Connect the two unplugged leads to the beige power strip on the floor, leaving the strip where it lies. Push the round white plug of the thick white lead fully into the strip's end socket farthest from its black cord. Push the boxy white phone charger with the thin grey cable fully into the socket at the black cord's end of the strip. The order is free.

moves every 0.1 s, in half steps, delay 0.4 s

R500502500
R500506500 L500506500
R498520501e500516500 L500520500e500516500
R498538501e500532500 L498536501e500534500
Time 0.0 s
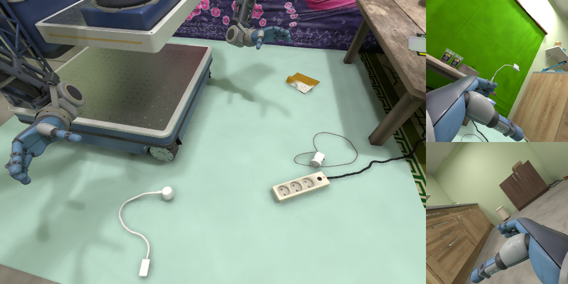C550 R422574306579494439439491421081t513490603i518589604m503590605r489590602e384507332 L548581428504495400407537494081t513510603i518411604m503411605r489410602e535527510

R500548500e500544500 L498548501e500544500
R500550500e500546500 L500550500e500546500
R500550500e500544500 L500550500e500544500
R498544501e500540500 L500544500e500540500
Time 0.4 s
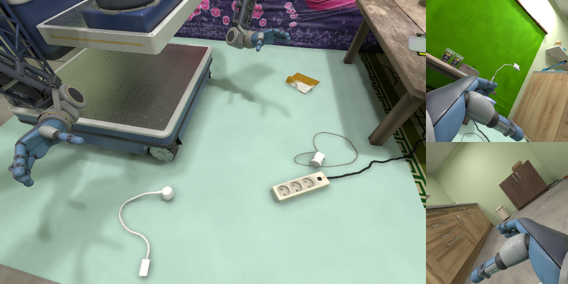C550 R422579306579494439439491421081t513490603i518589604m503590605r489590602e384512332 L548587428504495400407537494081t513510603i518411604m503411605r489410602e535531510

R498534501e500530500 L500534500e501532502
R500520500e500514500 L500518500e502518503
hold
hold
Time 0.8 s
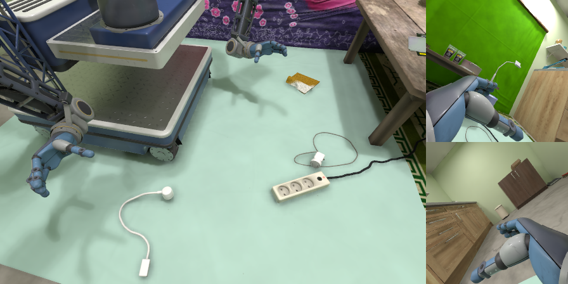C550 R422588306579494439439491421081t513490603i518589604m503590605r489590602e384522332 L548596428504495400407537494081t513510603i518411604m503411605r489410602e535541509

hold
hold
hold
hold
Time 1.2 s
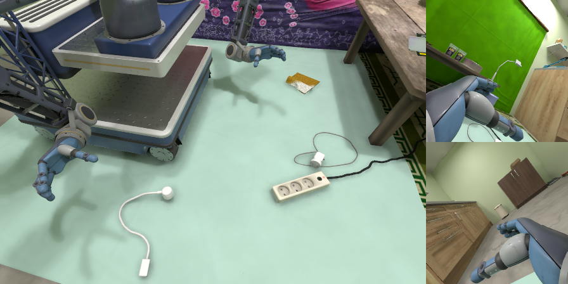C550 R422590306579494439439491421081t513490603i518589604m503590605r489590602e384524332 L548598428505495400407537494081t513510603i518411604m503411605r489410602e535543510

Ri501500500r500489501
Rm501500500r500467495
Ri502500500m502500500r501449473
Rr502458459
Rr502480461
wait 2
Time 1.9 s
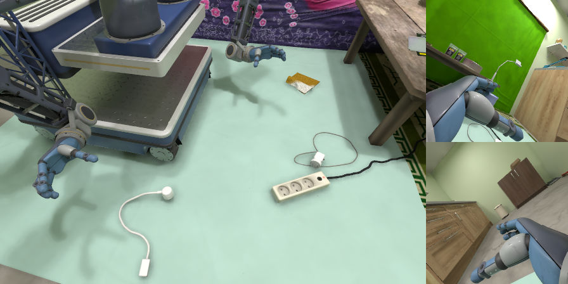C550 R422591306579494439439491421081t513490603i519589604m504590605r490565600e384524332 L548598428504495400407537494081t513510603i518411604m503411605r489410602e535543510

R504506503500498504500t500502501i500498501m500498500
R509514509502494512500t500512501i500485501m500488500
R518522513503488521500i500486501m500488500
R525528516504486528500t500511501i500490500m500488500
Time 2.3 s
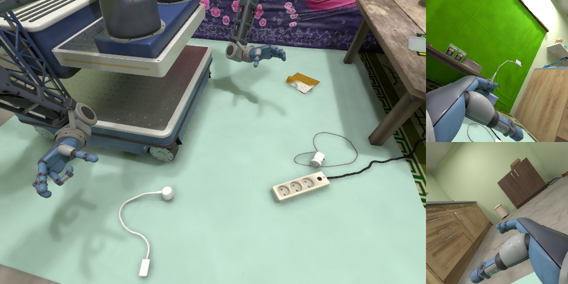C550 R422591306579494439439491421081t513489603i520589604m505590605r492534557e384524332 L548598428504495400407537494081t513510603i518411604m503411605r489410602e535543510

R527532519506484531500t500506499m500495500
R530532520507484533500t500498500i500498500r500500499
R530532520507484533500t501516500i499489500m500489499r500500498
R530532520506484531500t500505500i500499500m500497500r500500499
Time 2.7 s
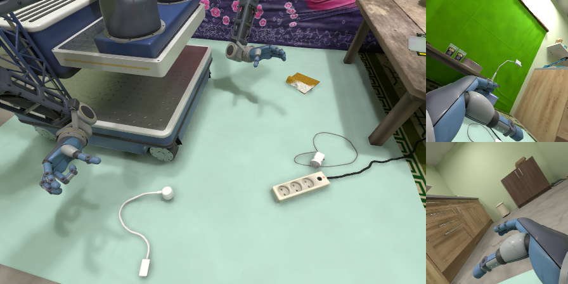C550 R425594308583505444445485418064t513500606i520575606m505579605r492534556e387525329 L548598428504495400407537494081t513510603i518411604m503411605r489410602e535543510

R529532518504484532500t501522497i500493499m500490498r500500498
R530532520505484534500t500494499i501504499m500503500r500500501
R531532519507484533500i500505499m500505500
R530532517507484533500t499488500i500506500m500507501
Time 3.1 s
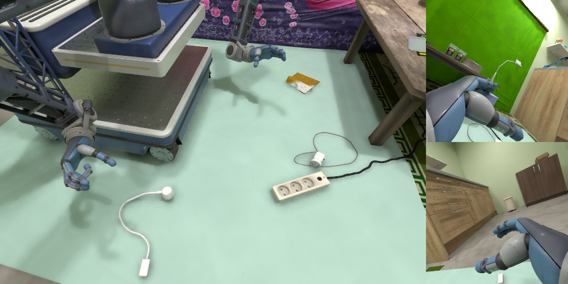C550 R431602313585528455460478411047t513509606i519568606m505570605r492534555e394525324 L548598428504495400407537494081t513510603i518411604m503411605r489410602e535543510

R528530517506484531500
R527528515506484531500
R527528515506482531500
R526528513505482534500
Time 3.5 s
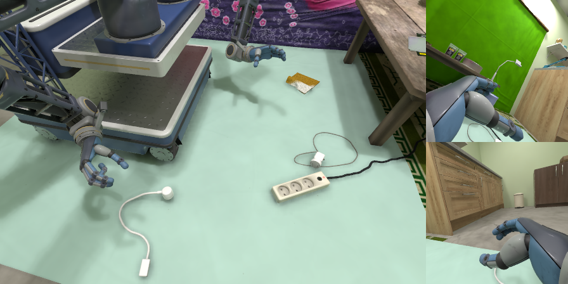C550 R439610318578553468480474406053t513507605i520572605m505572605r492534555e403525319 L548598428504495400407537494081t513510603i518411604m503411605r489410602e535543510

R523526512505484534500
R523526512506484531500
R527534515506486531500
R532544516505486529500
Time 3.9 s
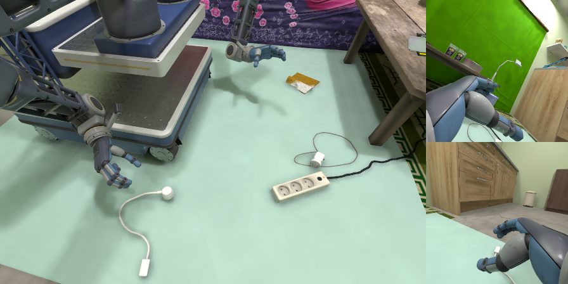C550 R444616321569570479496475403056t513505605i520573605m505574605r492534556e413523314 L548598428504495400407537494081t513510603i518411604m503411605r489410602e535543510

R533556514505486529500
R528564509505486529500e572528490
R519554505504488523500
R510536501503492514500
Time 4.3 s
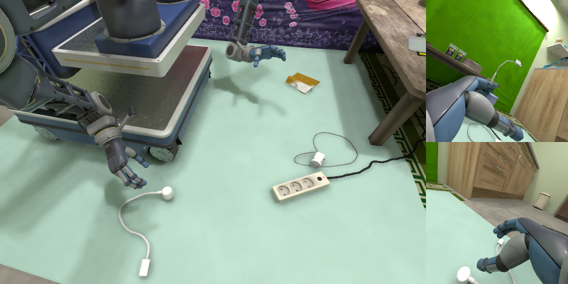C550 R450624325549586490515481403056t513505605i520573605m505574605r492534556e425524311 L548598428504495400407537494081t513510603i518411604m503411605r489410602e535543510

R504518500502496508500
hold
hold
hold
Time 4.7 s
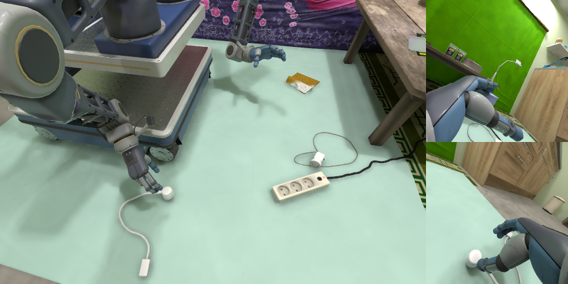C550 R453635327535594496525487404056t513505605i520573605m505574605r492534556e437530309 L548598428504495400407537494081t513510603i518411604m503411605r489410602e535543510

R499502498500494500500
R501506497500488500500
R503510496500480500500
R502514495500472500500
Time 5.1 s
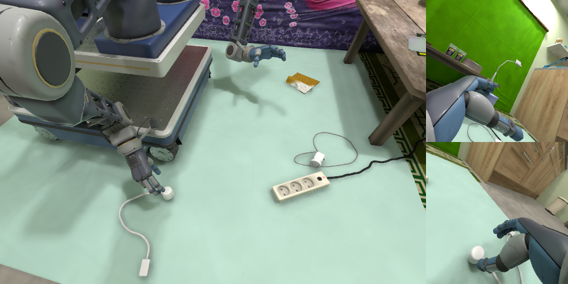C550 R454636327533594497527488404056t513505605i520573605m505574605r492534556e438530309 L548598428505495400407537494081t513510603i518411604m503411605r489410602e535543510

R502514495500468500500
R503514496500468500500
R503516496499468498500
R503518496500468500500
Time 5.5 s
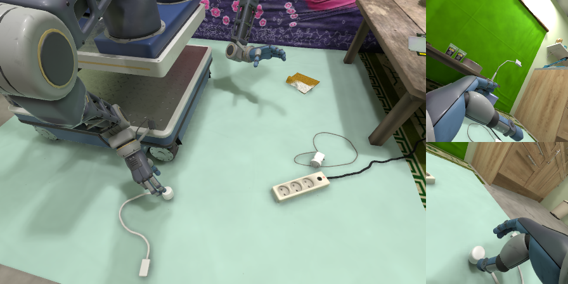C550 R454638326533594501538488408056t513505605i520573605m505574605r492534556e440530309 L548598428504495400407537494081t513510603i518411604m503411605r489410602e535543510

R505524497500474500500
R505532497500484500500t500504500i500494500m500495500
R504538500
R506538503t500504500i500495500m500495500
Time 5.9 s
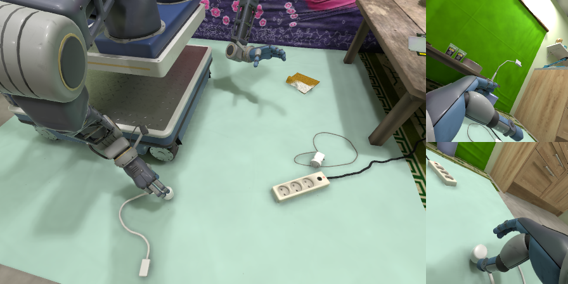C550 R455641325532594509559488420056t513505605i520573605m505574605r492534556e444531309 L548598428504495400407537494081t513510603i518411604m503411605r489410602e535543510

R505530502t500504500i500495500m500495500
R503522501t500504500i500495500m500495500
Rt500504500i500495500m500495500
Rt500504500i500495500m500495500
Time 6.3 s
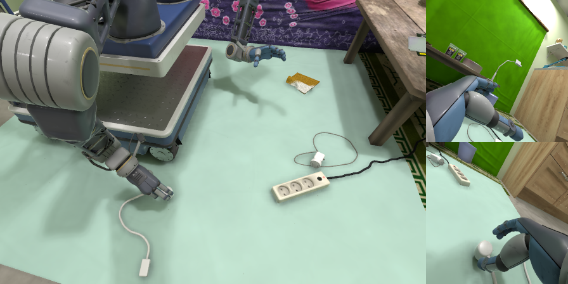C550 R456648325531594512567488427048t513508605i520568605m505569605r492534556e445537310 L548598428504495400407537494081t513510603i518411604m503411605r489410602e535543510

Rt500504500i500495500m500495500
R500502500t500504500i500495500m500495500
Rt500505500i500495500m500495500
Rt500505500i500495500m500495500
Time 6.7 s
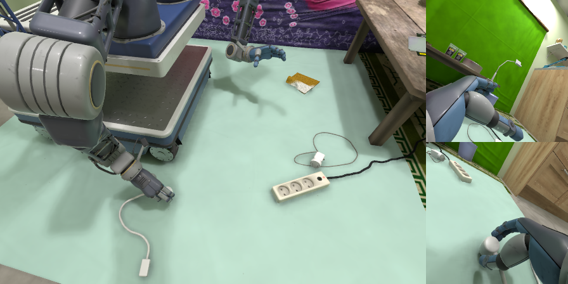C550 R456651326531594512567488426038t513513605i520562605m505563605r492534556e445539311 L548598428504495400407537494081t513510603i518411604m503411605r489410602e535543510

Rt500502500i500499500m500499500
R500500500t501516496i499493498m500493497r500500499
R500488500t503531489i498486495m500487494r500500497
R500474500t505539482i497481493m499482491
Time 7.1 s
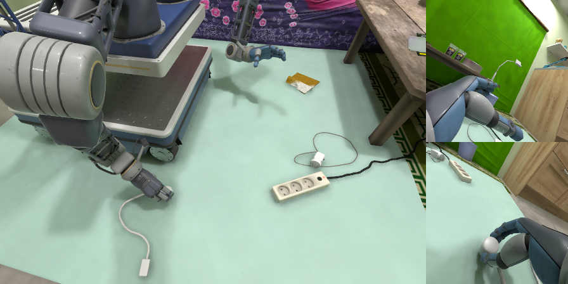C550 R456651326531594512567488426028t513517605i520557606m505558606r492534556e445539311 L548598428504495400407537494081t513510603i518411604m503411605r489410602e535543510

R500456500m499481491r500500497
R500444500t505538482i498479492m499479490r500500498
R500452500r500500498
R500466500i498478492r500500498
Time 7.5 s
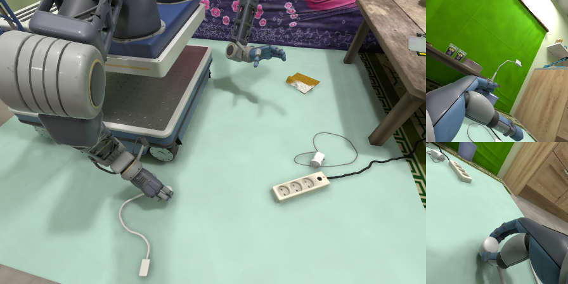C550 R456649326531594512567488426025t513519604i520557605m505557605r492534554e446537310 L548598428504495400407537494081t513510603i518411604m503411605r489410602e535543510

R500482500
Rr500500498
hold
hold
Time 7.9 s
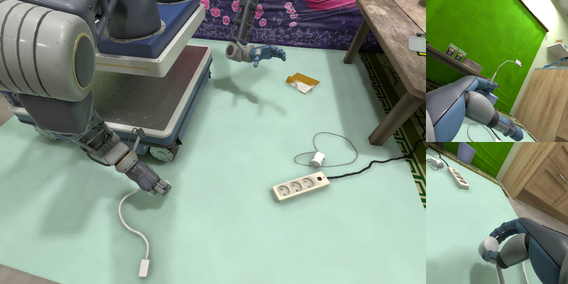C550 R456638326531594512567488426023t513521604i522557605m502556605r492534551e446527309 L548598428504495400407537494081t513510603i518411604m503411605r489410602e535543510

Rt504537482i495478491r499501499
hold
R500504500
Rr500501499
hold
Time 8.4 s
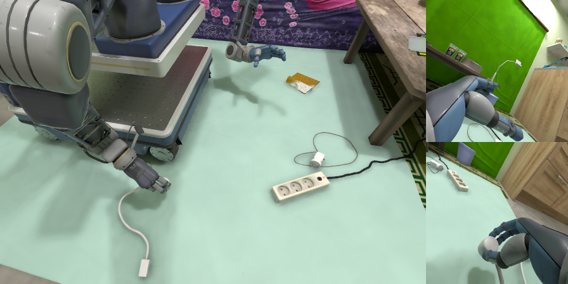C550 R456637326531594512567488426023t513521604i522557606m502556605r492534549e446527309 L548598428504495400407537494081t513510603i518411604m503411605r489410602e535543510

hold
R513500499500506500500
R531498501500512500500
R553494500503522501500e533490502
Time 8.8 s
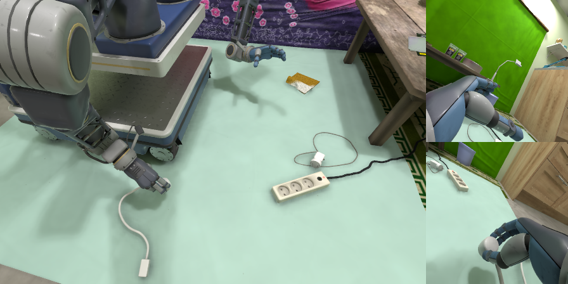C550 R456638325531594512567488426024t513521604i519557606m502556605r491535547e446527309 L548598428504495400407537494081t513510603i518411604m503411605r489410602e535543510

R572492501503530501500
R581490501503534501500
R583490502503534501500t503537483i498477491r500501500
R583492502503536501500
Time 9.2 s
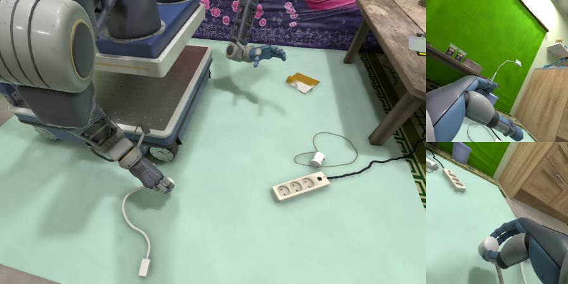C550 R463637325532594510559489420024t513521604i519557606m502556605r491536547e450526309 L548598428504495400407537494081t513510603i518411604m503411605r489410602e535543510

R583492502503536501500
R583494502503534501500
R582494500503534501500
R582496500503536501500
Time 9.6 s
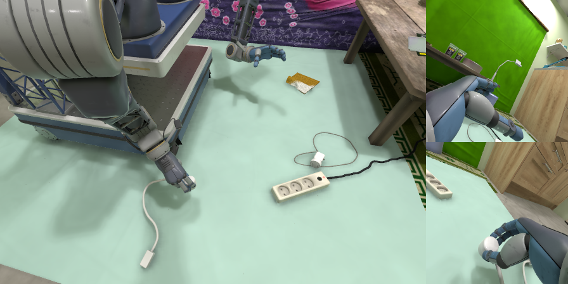C550 R481635325533594504537491407024t512521604i519557605m502556605r491536547e460524310 L548598428504495400407537494081t513510603i518411604m503411605r489410602e535543510

R583498502503536501500
R583500502504536503500m502479489
R582500500504536503500e550502520
R583502502503536501500e546510520
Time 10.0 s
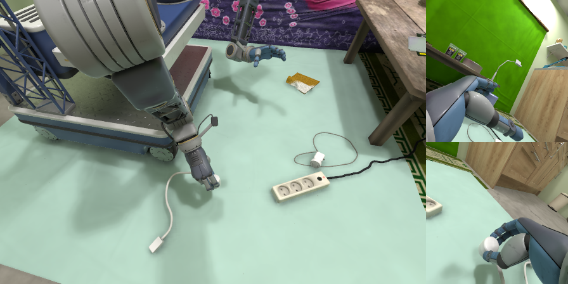C550 R502633326532595497508494400023t511521604i519557605m502556605r491536547e472523313 L548598428504495400407537494081t513510603i518411604m503411605r489410602e535543510

R582504503503536501500e548514524
R583504502503534501500m505479489e546516525
R582504500503534501500
R583506502504536503500t504536483m503479489
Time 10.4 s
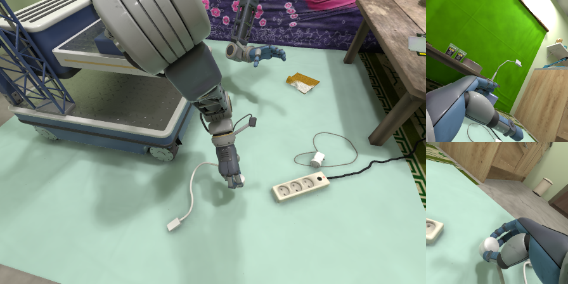C550 R518633325530595491484496401023t511521604i518557605m499555605r491536547e483524317 L548598428504495400407537494081t513510603i518411604m503411605r489410602e535543510

R583506502503536501500i497477491m497481490
R573508503503532501500t509536483m498480489e539532533
R560510501503528501500t510533486i497480492
R538524499503518501500t512537483i495479491m499480489
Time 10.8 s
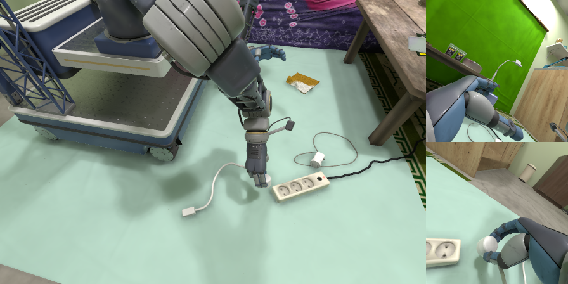C550 R538635326525596486455498411023t506521604i519556605m503556606r491537547e494529324 L548598428504495400407537494081t513510603i518411604m503411605r489410602e535543510

R522536499t512534485i496480492m499481490r500500499
R509534500t512532488i499482494m500483492
R503524501t510528490i499484494m501485493
Ri498483494m501486493
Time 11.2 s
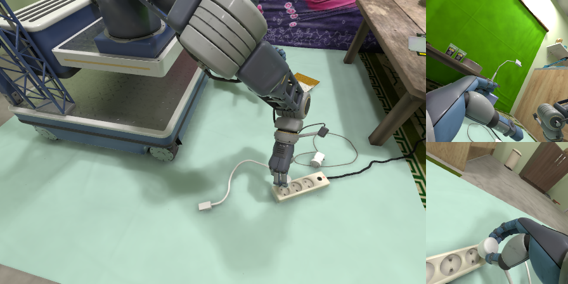C550 R549637326522596483441499419023t506520604i519555605m505556606r491536547e502536331 L548598428504495400407537494081t513510603i518411604m503411605r489410602e535543510

Rt505528490
R500500500
hold
hold
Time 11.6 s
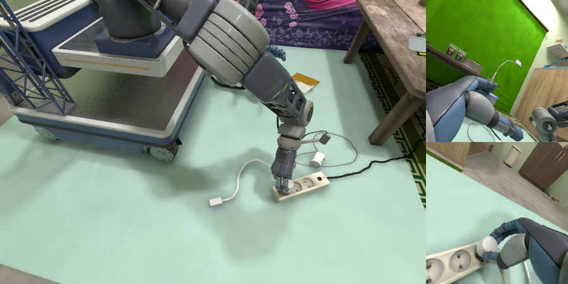C550 R550643326522596483441499420024t512519604i520556605m505555606r491536546e503541333 L548598428504495400407537494081t513510603i518411604m503411605r489410602e535543510

R500502500502506499500
R498506501504512500500
R497510499507520501500
R496512500507524501500
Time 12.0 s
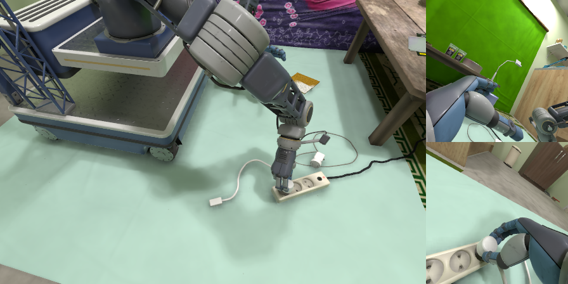C550 R550643326522596483441500419024t512519604i520556605m505555606r491536546e503541333 L548598428504495400407537494081t513510603i518411604m503411605r489410602e535543510

R498514501505516502500
R500516500503506501500
R500516500t506528490i497482493
R498516501
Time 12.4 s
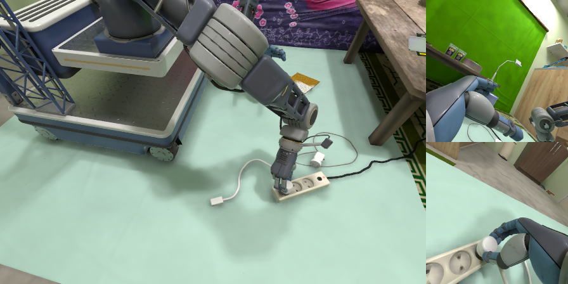C550 R550645326520597485430503428024t512519604i520556605m505555606r491536546e503543334 L548598428504495400407537494081t513510603i518411604m503411605r489410602e535543510

R500518500498500501500
R501522502t506532488i497480493m500485493
R499524503498500501500t506536485i497479492m500484492
R499526503497498504500t507539482i497477491m499482491
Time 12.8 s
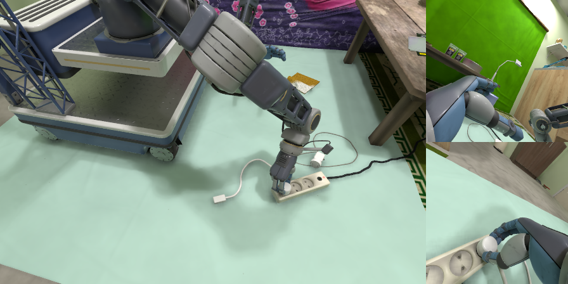C550 R549648326519597485428503430024t512519604i520556605m505555605r491536546e503546335 L548598428504495400407537494081t513510603i518411604m503411605r489410602e535543510

R499528503t504540481i497480492
R499528503
R500522500500500500500i493481493
hold
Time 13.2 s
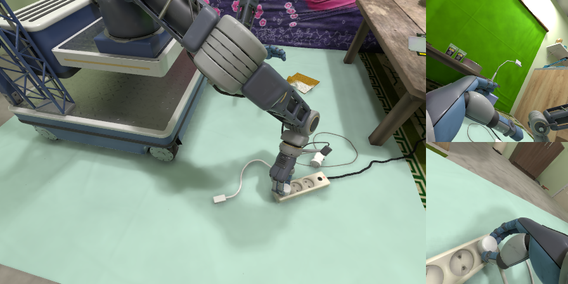C550 R550650326517597483429500430023t514519604i524555605m506555604r491536546e505548337 L548598428504495400407537494081t513510603i518411604m503411605r489410602e535543510

hold
hold
R498510501t502521494i498489497m500491497
R498502501t500499500i500499500m500499500e494502494
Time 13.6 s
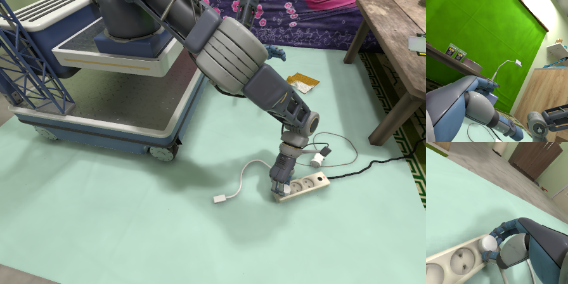C550 R550650326517597483428500430023t513520604i521556605m504554604r491536546e505549338 L548598428504495400407537494081t513510603i518411604m503411605r489410602e535543510

R500500500t500498500i500502500m500502500
Rt500496500i500503500m500504500
Rt500491499i499509499m500512500r500499502
R498498501t500484500i499517499m501517501r500498505
R497486502t499489500i499513500m501515501r500498506
R497468504r500498505
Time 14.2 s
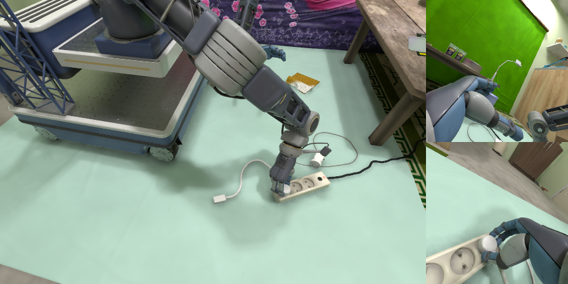C550 R550650326517597483429500430027t513517604i522559606m504555604r491536546e504549337 L548598428504495400407537494081t513510603i518411604m503411605r489410602e536543510

R495444507t499500500i499501500r500499504
R492426511t500503500i499500500m501500500r500500503
R504430519499496503500t500508500i499498500m500497500
R516446525499490507500t500502500i500497500m500498500e513464502
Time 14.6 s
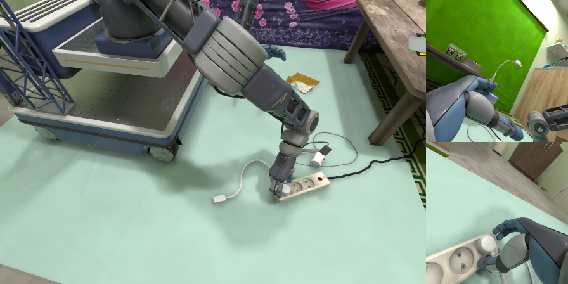C550 R549648326517597483429500430056t513504604i521574605m505572605r491534552e504546336 L548598428504495400407537494081t513510603i518411604m503411605r489410602e536543510

R525468525501480513500t500507500i500496500m500496500e519482514
R528486521498472517500t500498500i500499500m501500500
R533494523496468518500m500501500
R539498529497466520500
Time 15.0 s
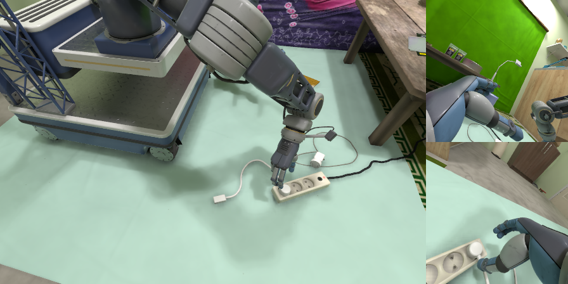C550 R550633330516597483430499428052t513509604i520573605m505572605r491534555e505535333 L548598429504495400407537494081t513510603i518411604m503411605r489410602e535543510

R540498530497468520500
R540500530499468519500
R542500529499468519500
R543498531497468520500
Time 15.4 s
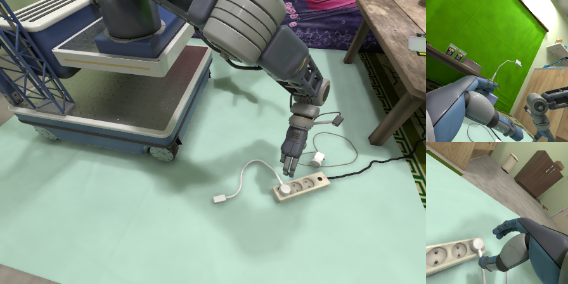C550 R556630335507599484448490415051t512508604i520571605m505571605r491534555e512534340 L548598428504495400407537494081t513510603i518411604m503411605r489410602e535543510

R543498531497468520500
R542500529498468517500
R542500529498468517500
R540498530499468519500
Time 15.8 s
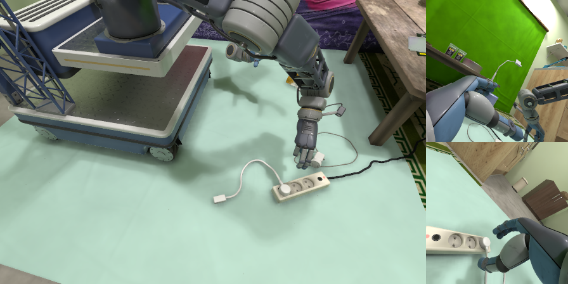C550 R565630341495598483472483406052t512507604i520572605m505572605r491534555e519534350 L548598428504495400407537494081t513510603i518411604m503411605r489410602e535543510

R540498530497468520500e516508537
R539500529496468518500
R536502528498468517500
R532502525499468519500
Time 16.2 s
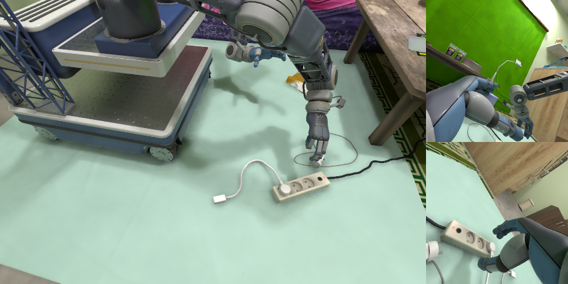C550 R575629349484597479502479402052t512507604i520572605m505572605r491534555e524535359 L548598428504495400407537494081t513510603i518411604m503411605r489410602e535543510

R532502524499466519500
R528502521499466519500
R525504520497468520500
R527506519496468518500
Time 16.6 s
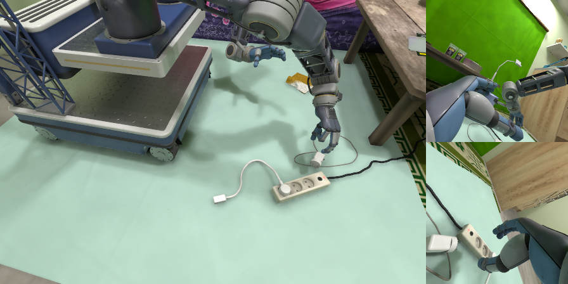C550 R582629354477594473525479405052t512507604i520572605m505572605r491534555e527537367 L548598428504495400407537494081t513510603i518411604m503411605r489410602e536543510

R533512523498468517500
R538522527499468519500
R526540518499468519500
R509552504498470517500
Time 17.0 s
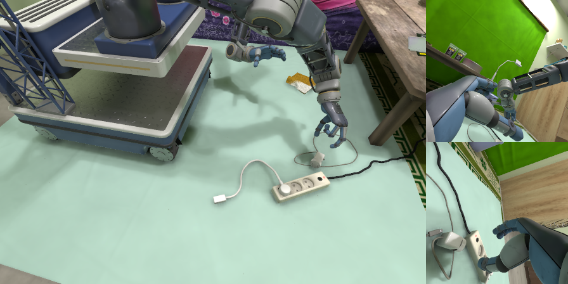C550 R587629359471589465551484415052t512507604i520572605m505572605r491534555e529538373 L548598428504495400407537494081t513510603i518411604m503411605r489410602e535543510

R500546496498476513500
R497532495498484508500
R498516497500492504500
hold
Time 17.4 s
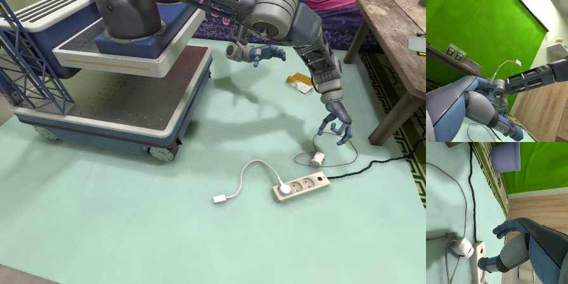C550 R593636362468584457571492430052t512507604i520572605m505572605r491534555e529546380 L548598428504495400407537494081t513510603i518411604m503411605r489410602e536543510

hold
hold
hold
hold
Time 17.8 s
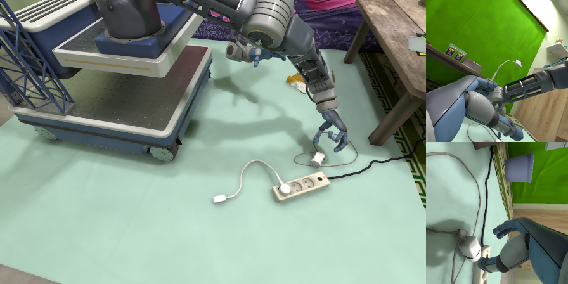C550 R593641361468582453578496438052t512507604i520572605m505572605r491534555e528549381 L548598429504495400407537494081t513510603i518411604m503411605r489410602e535543510

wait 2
R498508497
R496518493
R493532492
R492540490t500506500i500495500m500495500
R490546490
R490544487i500495500m500495500
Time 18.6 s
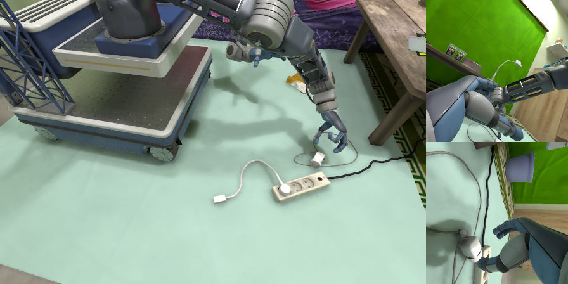C550 R593643361467582453578496438052t512507604i520572605m505572605r491534555e528550381 L548598428504495400407537494081t513510603i518411604m503411605r489410602e536543510

R492536490t500504500i500495500m500495500
R494524494t500504500i500495500m500495500
R499512498t500504500i500495500m500495500
Rt500504500i500494500m500495500
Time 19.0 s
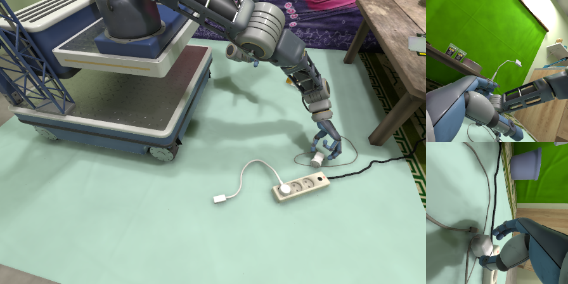C550 R590653358467582453578496438041t513513604i520566605m505567605r491534555e525559384 L548598428504495400407537494081t513510603i518411604m503411605r489410602e536543510

Rt500504500i500495500m500495500
Rt500504500i500494500m500495500
Rt500501500i500496500m500495500
Rt501510498i499495499m500495498r500500499
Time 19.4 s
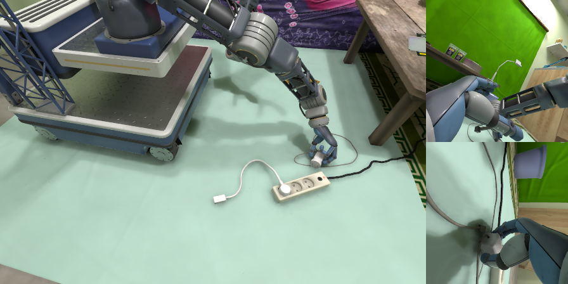C550 R590655358467582453578496438032t513517604i520561606m505561605r491534555e523563386 L548598428504495400407537494081t513510603i518411604m503411605r489410602e536543510

Rt502522494i499490497m500491496r500500498
R500500500t503532488i498486495m499487494
R500488500t503530489r500500498
R500474500t503531488i498484494m499485494r500500498
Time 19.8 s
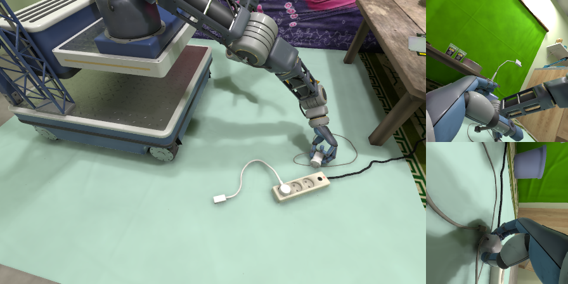C550 R590655358468582453578496438027t513518605i520557606m505557606r491534555e523563386 L548598428504495400407537494081t513510603i518411604m503411605r489410602e536543510

R500456500m500485494r500500498
R500444500r500500498
R500448500
R500466500r500500498e504466475
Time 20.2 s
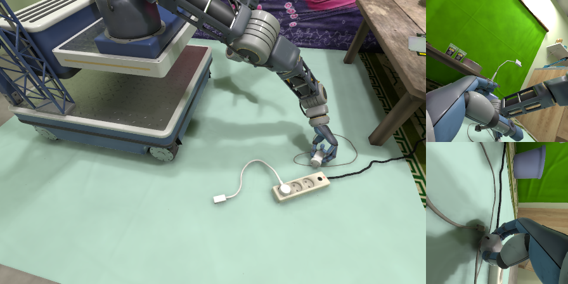C550 R590652358468582453578496438024t513520604i519557605m504557605r491534552e525559383 L548598428504495400407537494081t513510603i518411604m503411605r489410602e536543510

R500484500
Ri498485495r500501498
hold
hold
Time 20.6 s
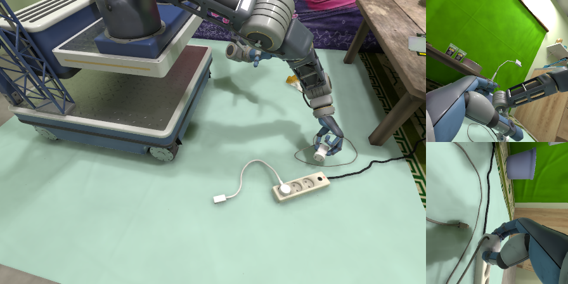C550 R590642358468582453578496438024t512520604i520556605m505557605r491534550e528547376 L548598428504495400407537494081t513510603i518411604m503411605r489410602e535543510

Rr500501499
hold
R501500502
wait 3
R498498497504502495500
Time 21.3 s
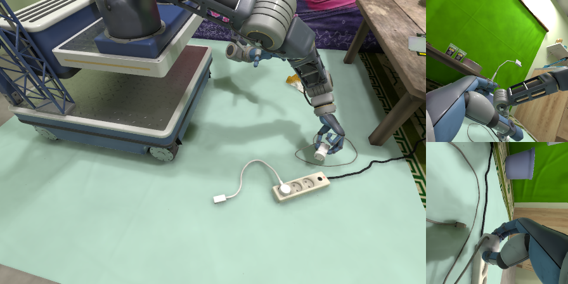C550 R590642358468582453578496438024t512520604i520556605m505557605r491536548e528547376 L548598428504495400407537494081t513510603i518411604m503411605r489410602e535543510

R492492490508504489500
R489486484513506482500
R486482478517510477500
R482480476519512473500
R482480476521510472500
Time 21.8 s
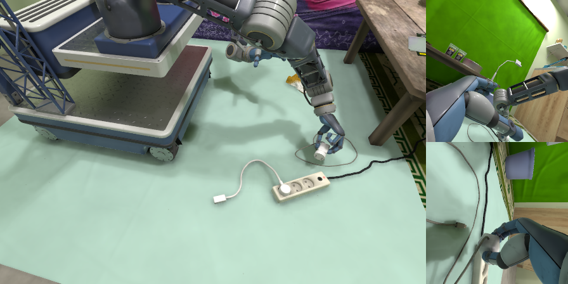C550 R590641357469584455578495437024t512520604i520556605m505557605r491536548e528545373 L548598428504495400407537494081t513510603i518411604m503411605r489410602e535543510

R482480476521510472500
R482480476520512470500
R480482477520512470500
R481484474521510472500
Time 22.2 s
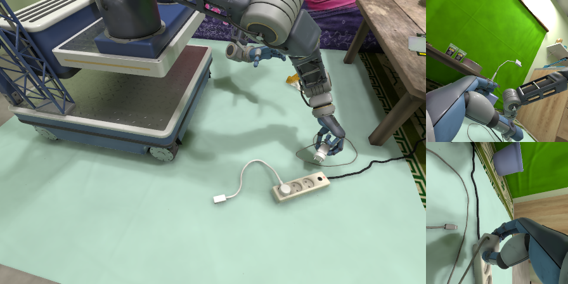C550 R587637353483593468571490431024t512520604i520556605m505557605r491536548e524535359 L548598429504495400407537494081t513510603i518411604m503411605r489410602e535543510

R482488476521510472500
R482490476519512473500e455498445
R480492477519512473500e447508442
R480494477520512470500e444512444
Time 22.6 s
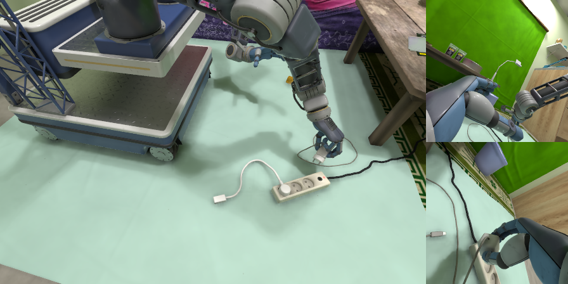C550 R583633348502599484563486423024t512520604i520556605m505557605r491536548e517530346 L548598428504495400407537494081t513510603i518411604m503411605r489410602e535543510

R482496476520510470500
R480500477521510472500t505531487r500501499
R480502477521510472500
R482504476518512471500
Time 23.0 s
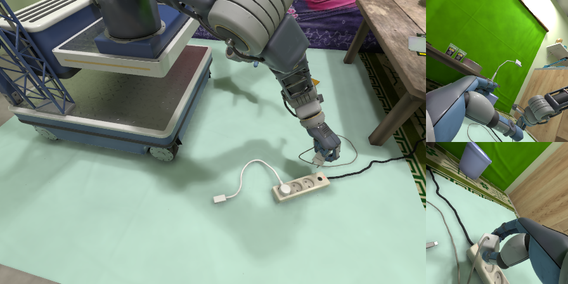C550 R580631344522598498553487416024t512520604i520556605m505557605r491536548e506531334 L548598428504495400407537494081t513510603i518411604m503411605r489410602e535543510

R481506478518512471500
R481508478520510470500
R482508476520510470500
R483508478521512472500
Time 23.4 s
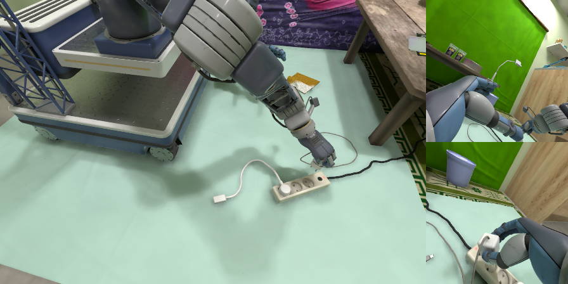C550 R577631339542590510543490410024t513520604i520556605m505557605r491537547e494537325 L548598428504495400407537494081t513510603i518411604m503411605r489410602e536543510

R485510481521512472500e444544490
R487514484518510474500e460538497
R489526488511506482500e486524503
R492538490505502493500e508514510
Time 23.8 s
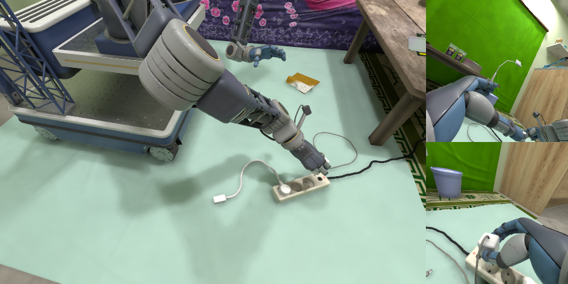C550 R573632334562576518534495406024t513520604i520556605m505557605r491537547e480547320 L548598428504495400407537494081t513510603i518411604m503411605r489410602e536543510

R495536496501500497500e517506509
R498524497e516502507
R499512498e509500504
hold
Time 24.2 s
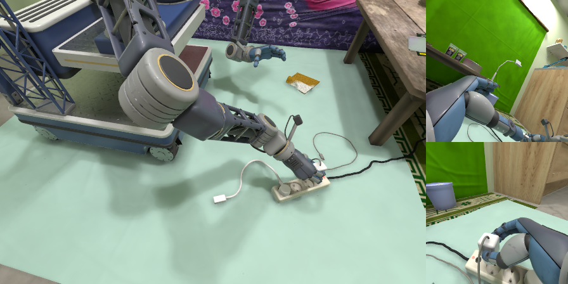C550 R571636331574564522528501404024t513520604i520556605m505557605r491537547e476553321 L548598428504495400407537494081t513510603i518411604m503411605r489410602e535543510

Rt503531488i498484495
hold
R500502500
R500506500e508498502
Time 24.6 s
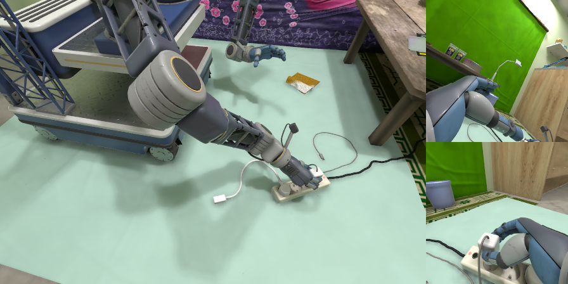C550 R571640331574563522528501404024t513520604i520556605m505557605r491537547e478554322 L548598428504495400407537494081t513510603i518411604m503411605r489410602e535543510

R501510502497500499500e515498506
R500514500e517500506
R499518503497500499500e517504509
R500518500e517504509
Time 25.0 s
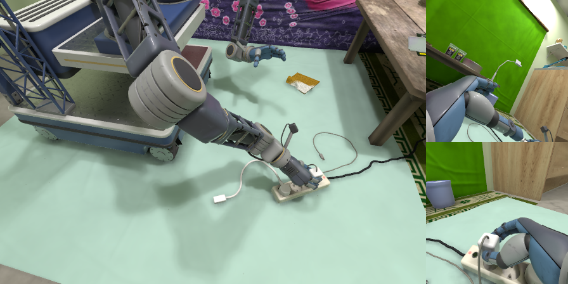C550 R571641331574563522528501404024t513520604i520557605m505557605r491537547e478554322 L548598428504495400407537494081t513510603i518411604m503411605r489410602e535543510

R500518500e519502510
R498520501497500499500e518504511
R498520501e516510512
R497524502497500499500e509514511
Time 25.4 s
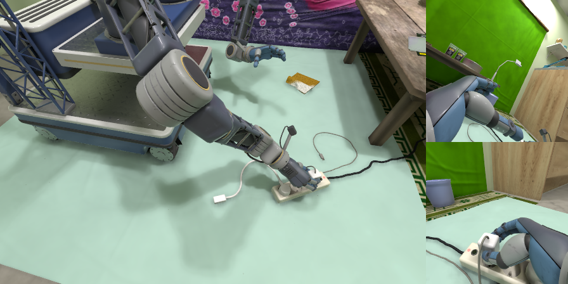C550 R571644331575563521528499404024t513520604i520557605m505557605r491537547e482554324 L548598428504495400407537494081t513510603i518411604m503411605r489410602e535543510

R495524503496500500500
R496526505t500530488m499486495
R496524505e513510511
Re514504508
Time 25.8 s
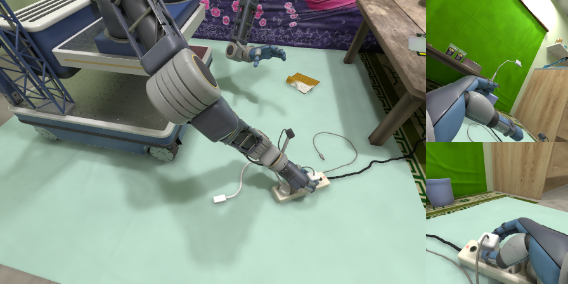C550 R571647330576563519527496404024t515520604i520557605m505556605r491537547e484556326 L548598428504495400407537494081t513510603i518411604m503411605r489410602e535543510

R497518504
R497518504501502502500
hold
hold
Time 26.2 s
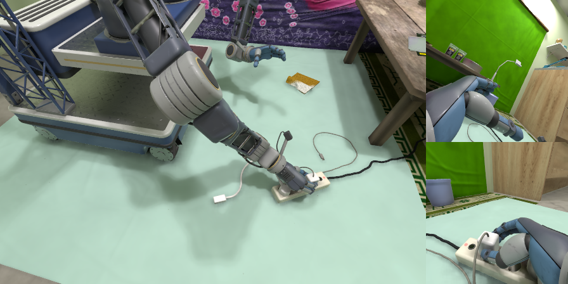C550 R571648330576562518528494404024t516520604i521557606m505556605r491537547e486556327 L548598428504495400407537494081t513510603i518411604m503411605r489410602e535543510

R498508505t499523492i498487496m499489495
R500500504t500508498i499496499m500496499
Rt500499500i500501500m500501500
R502502503t501497500i500503500m500503500
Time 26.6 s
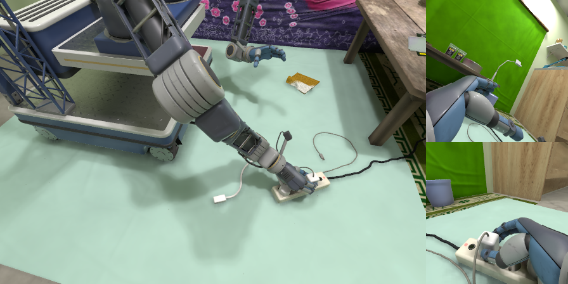C550 R571648330576562518527494404024t517520604i521557606m505556605r491537547e486557327 L548598428504495400407537494081t513510603i518411604m503411605r489410602e535543510

Rt501495500i500504500m500504500
R499500503t499486500i500514499m500515499r500499504
R490492499t497488500i499512499
R481478495t497493500i499508499m500508499r500499504
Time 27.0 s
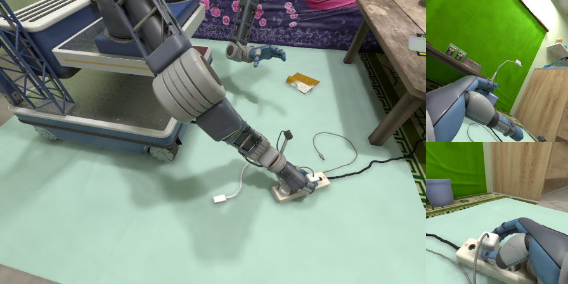C550 R571648331576563518527495404028t516519604i521559606m506559606r491537547e486556327 L548598428504495400407537494081t513510603i518411604m503411605r489410602e535543510

R470462492i499501500m500501500r500499504
R460448490t499496500i500504500m500503500r500499504
R452440488t499484499i500515500m500516500r500499503
R452436488t499484499m500517500r500499502
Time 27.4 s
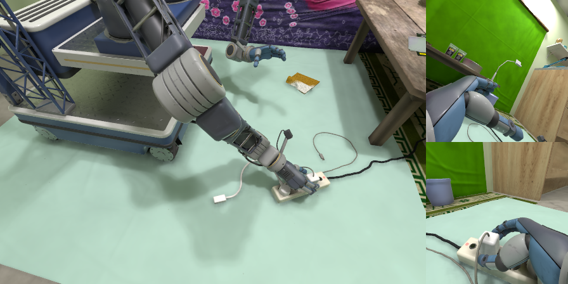C550 R569647331576563518527495404052t515507604i520572605m506572605r491536550e485553325 L548598428504495400407537494081t513510603i518411604m503411605r489410602e535543510

R455428489
R460426490i500504499
R471440493
R482462496
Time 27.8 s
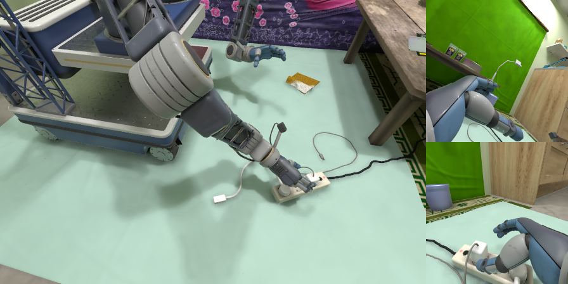C550 R559633328576563518527495404079t513494604i520585605m506585605r491534555e478541318 L548598428504495400407537494081t513510603i518411604m503411605r489410602e535543510

R490482499
hold
R500500500
hold
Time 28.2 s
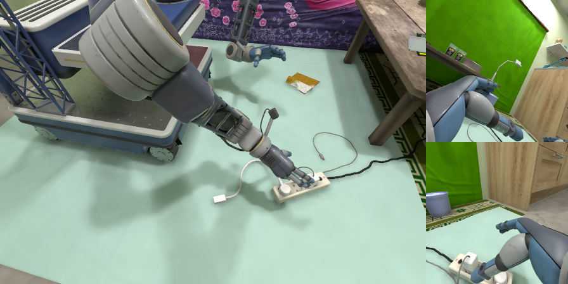C550 R553621327576563518527495404081t512490603i520589604m506590605r491534555e472529313 L548598428504495400407537494081t513510603i518411604m503411605r489410602e535543510

hold
hold
hold
hold
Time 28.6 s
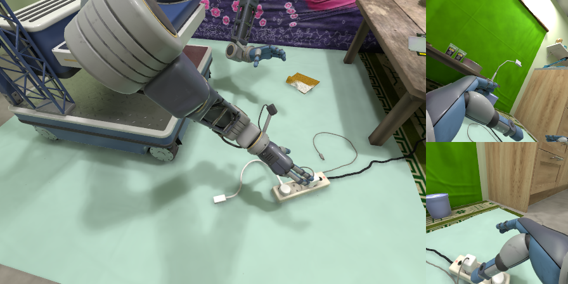C550 R552619327576563518527495404081t512490603i520589604m506590605r491534555e472528313 L548598428504495400407537494081t513510603i518411604m503411605r489410602e535543510

hold
hold
hold
hold
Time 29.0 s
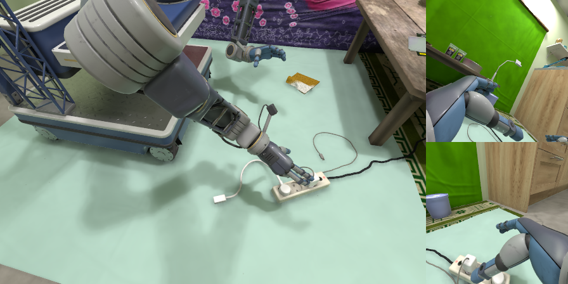C550 R552619327576563518527495404081t512490603i520589604m506590605r491534555e472528313 L548598428504495400407537494081t513510603i518411604m503411605r489410602e535543510

hold
hold
hold
hold
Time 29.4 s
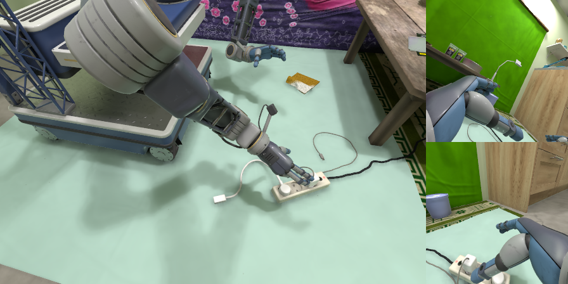C550 R552619327576563518527495404081t512490603i520589604m506590605r491534555e472528313 L548598428504495400407537494081t513510603i518411604m503411605r489410602e535543510

done
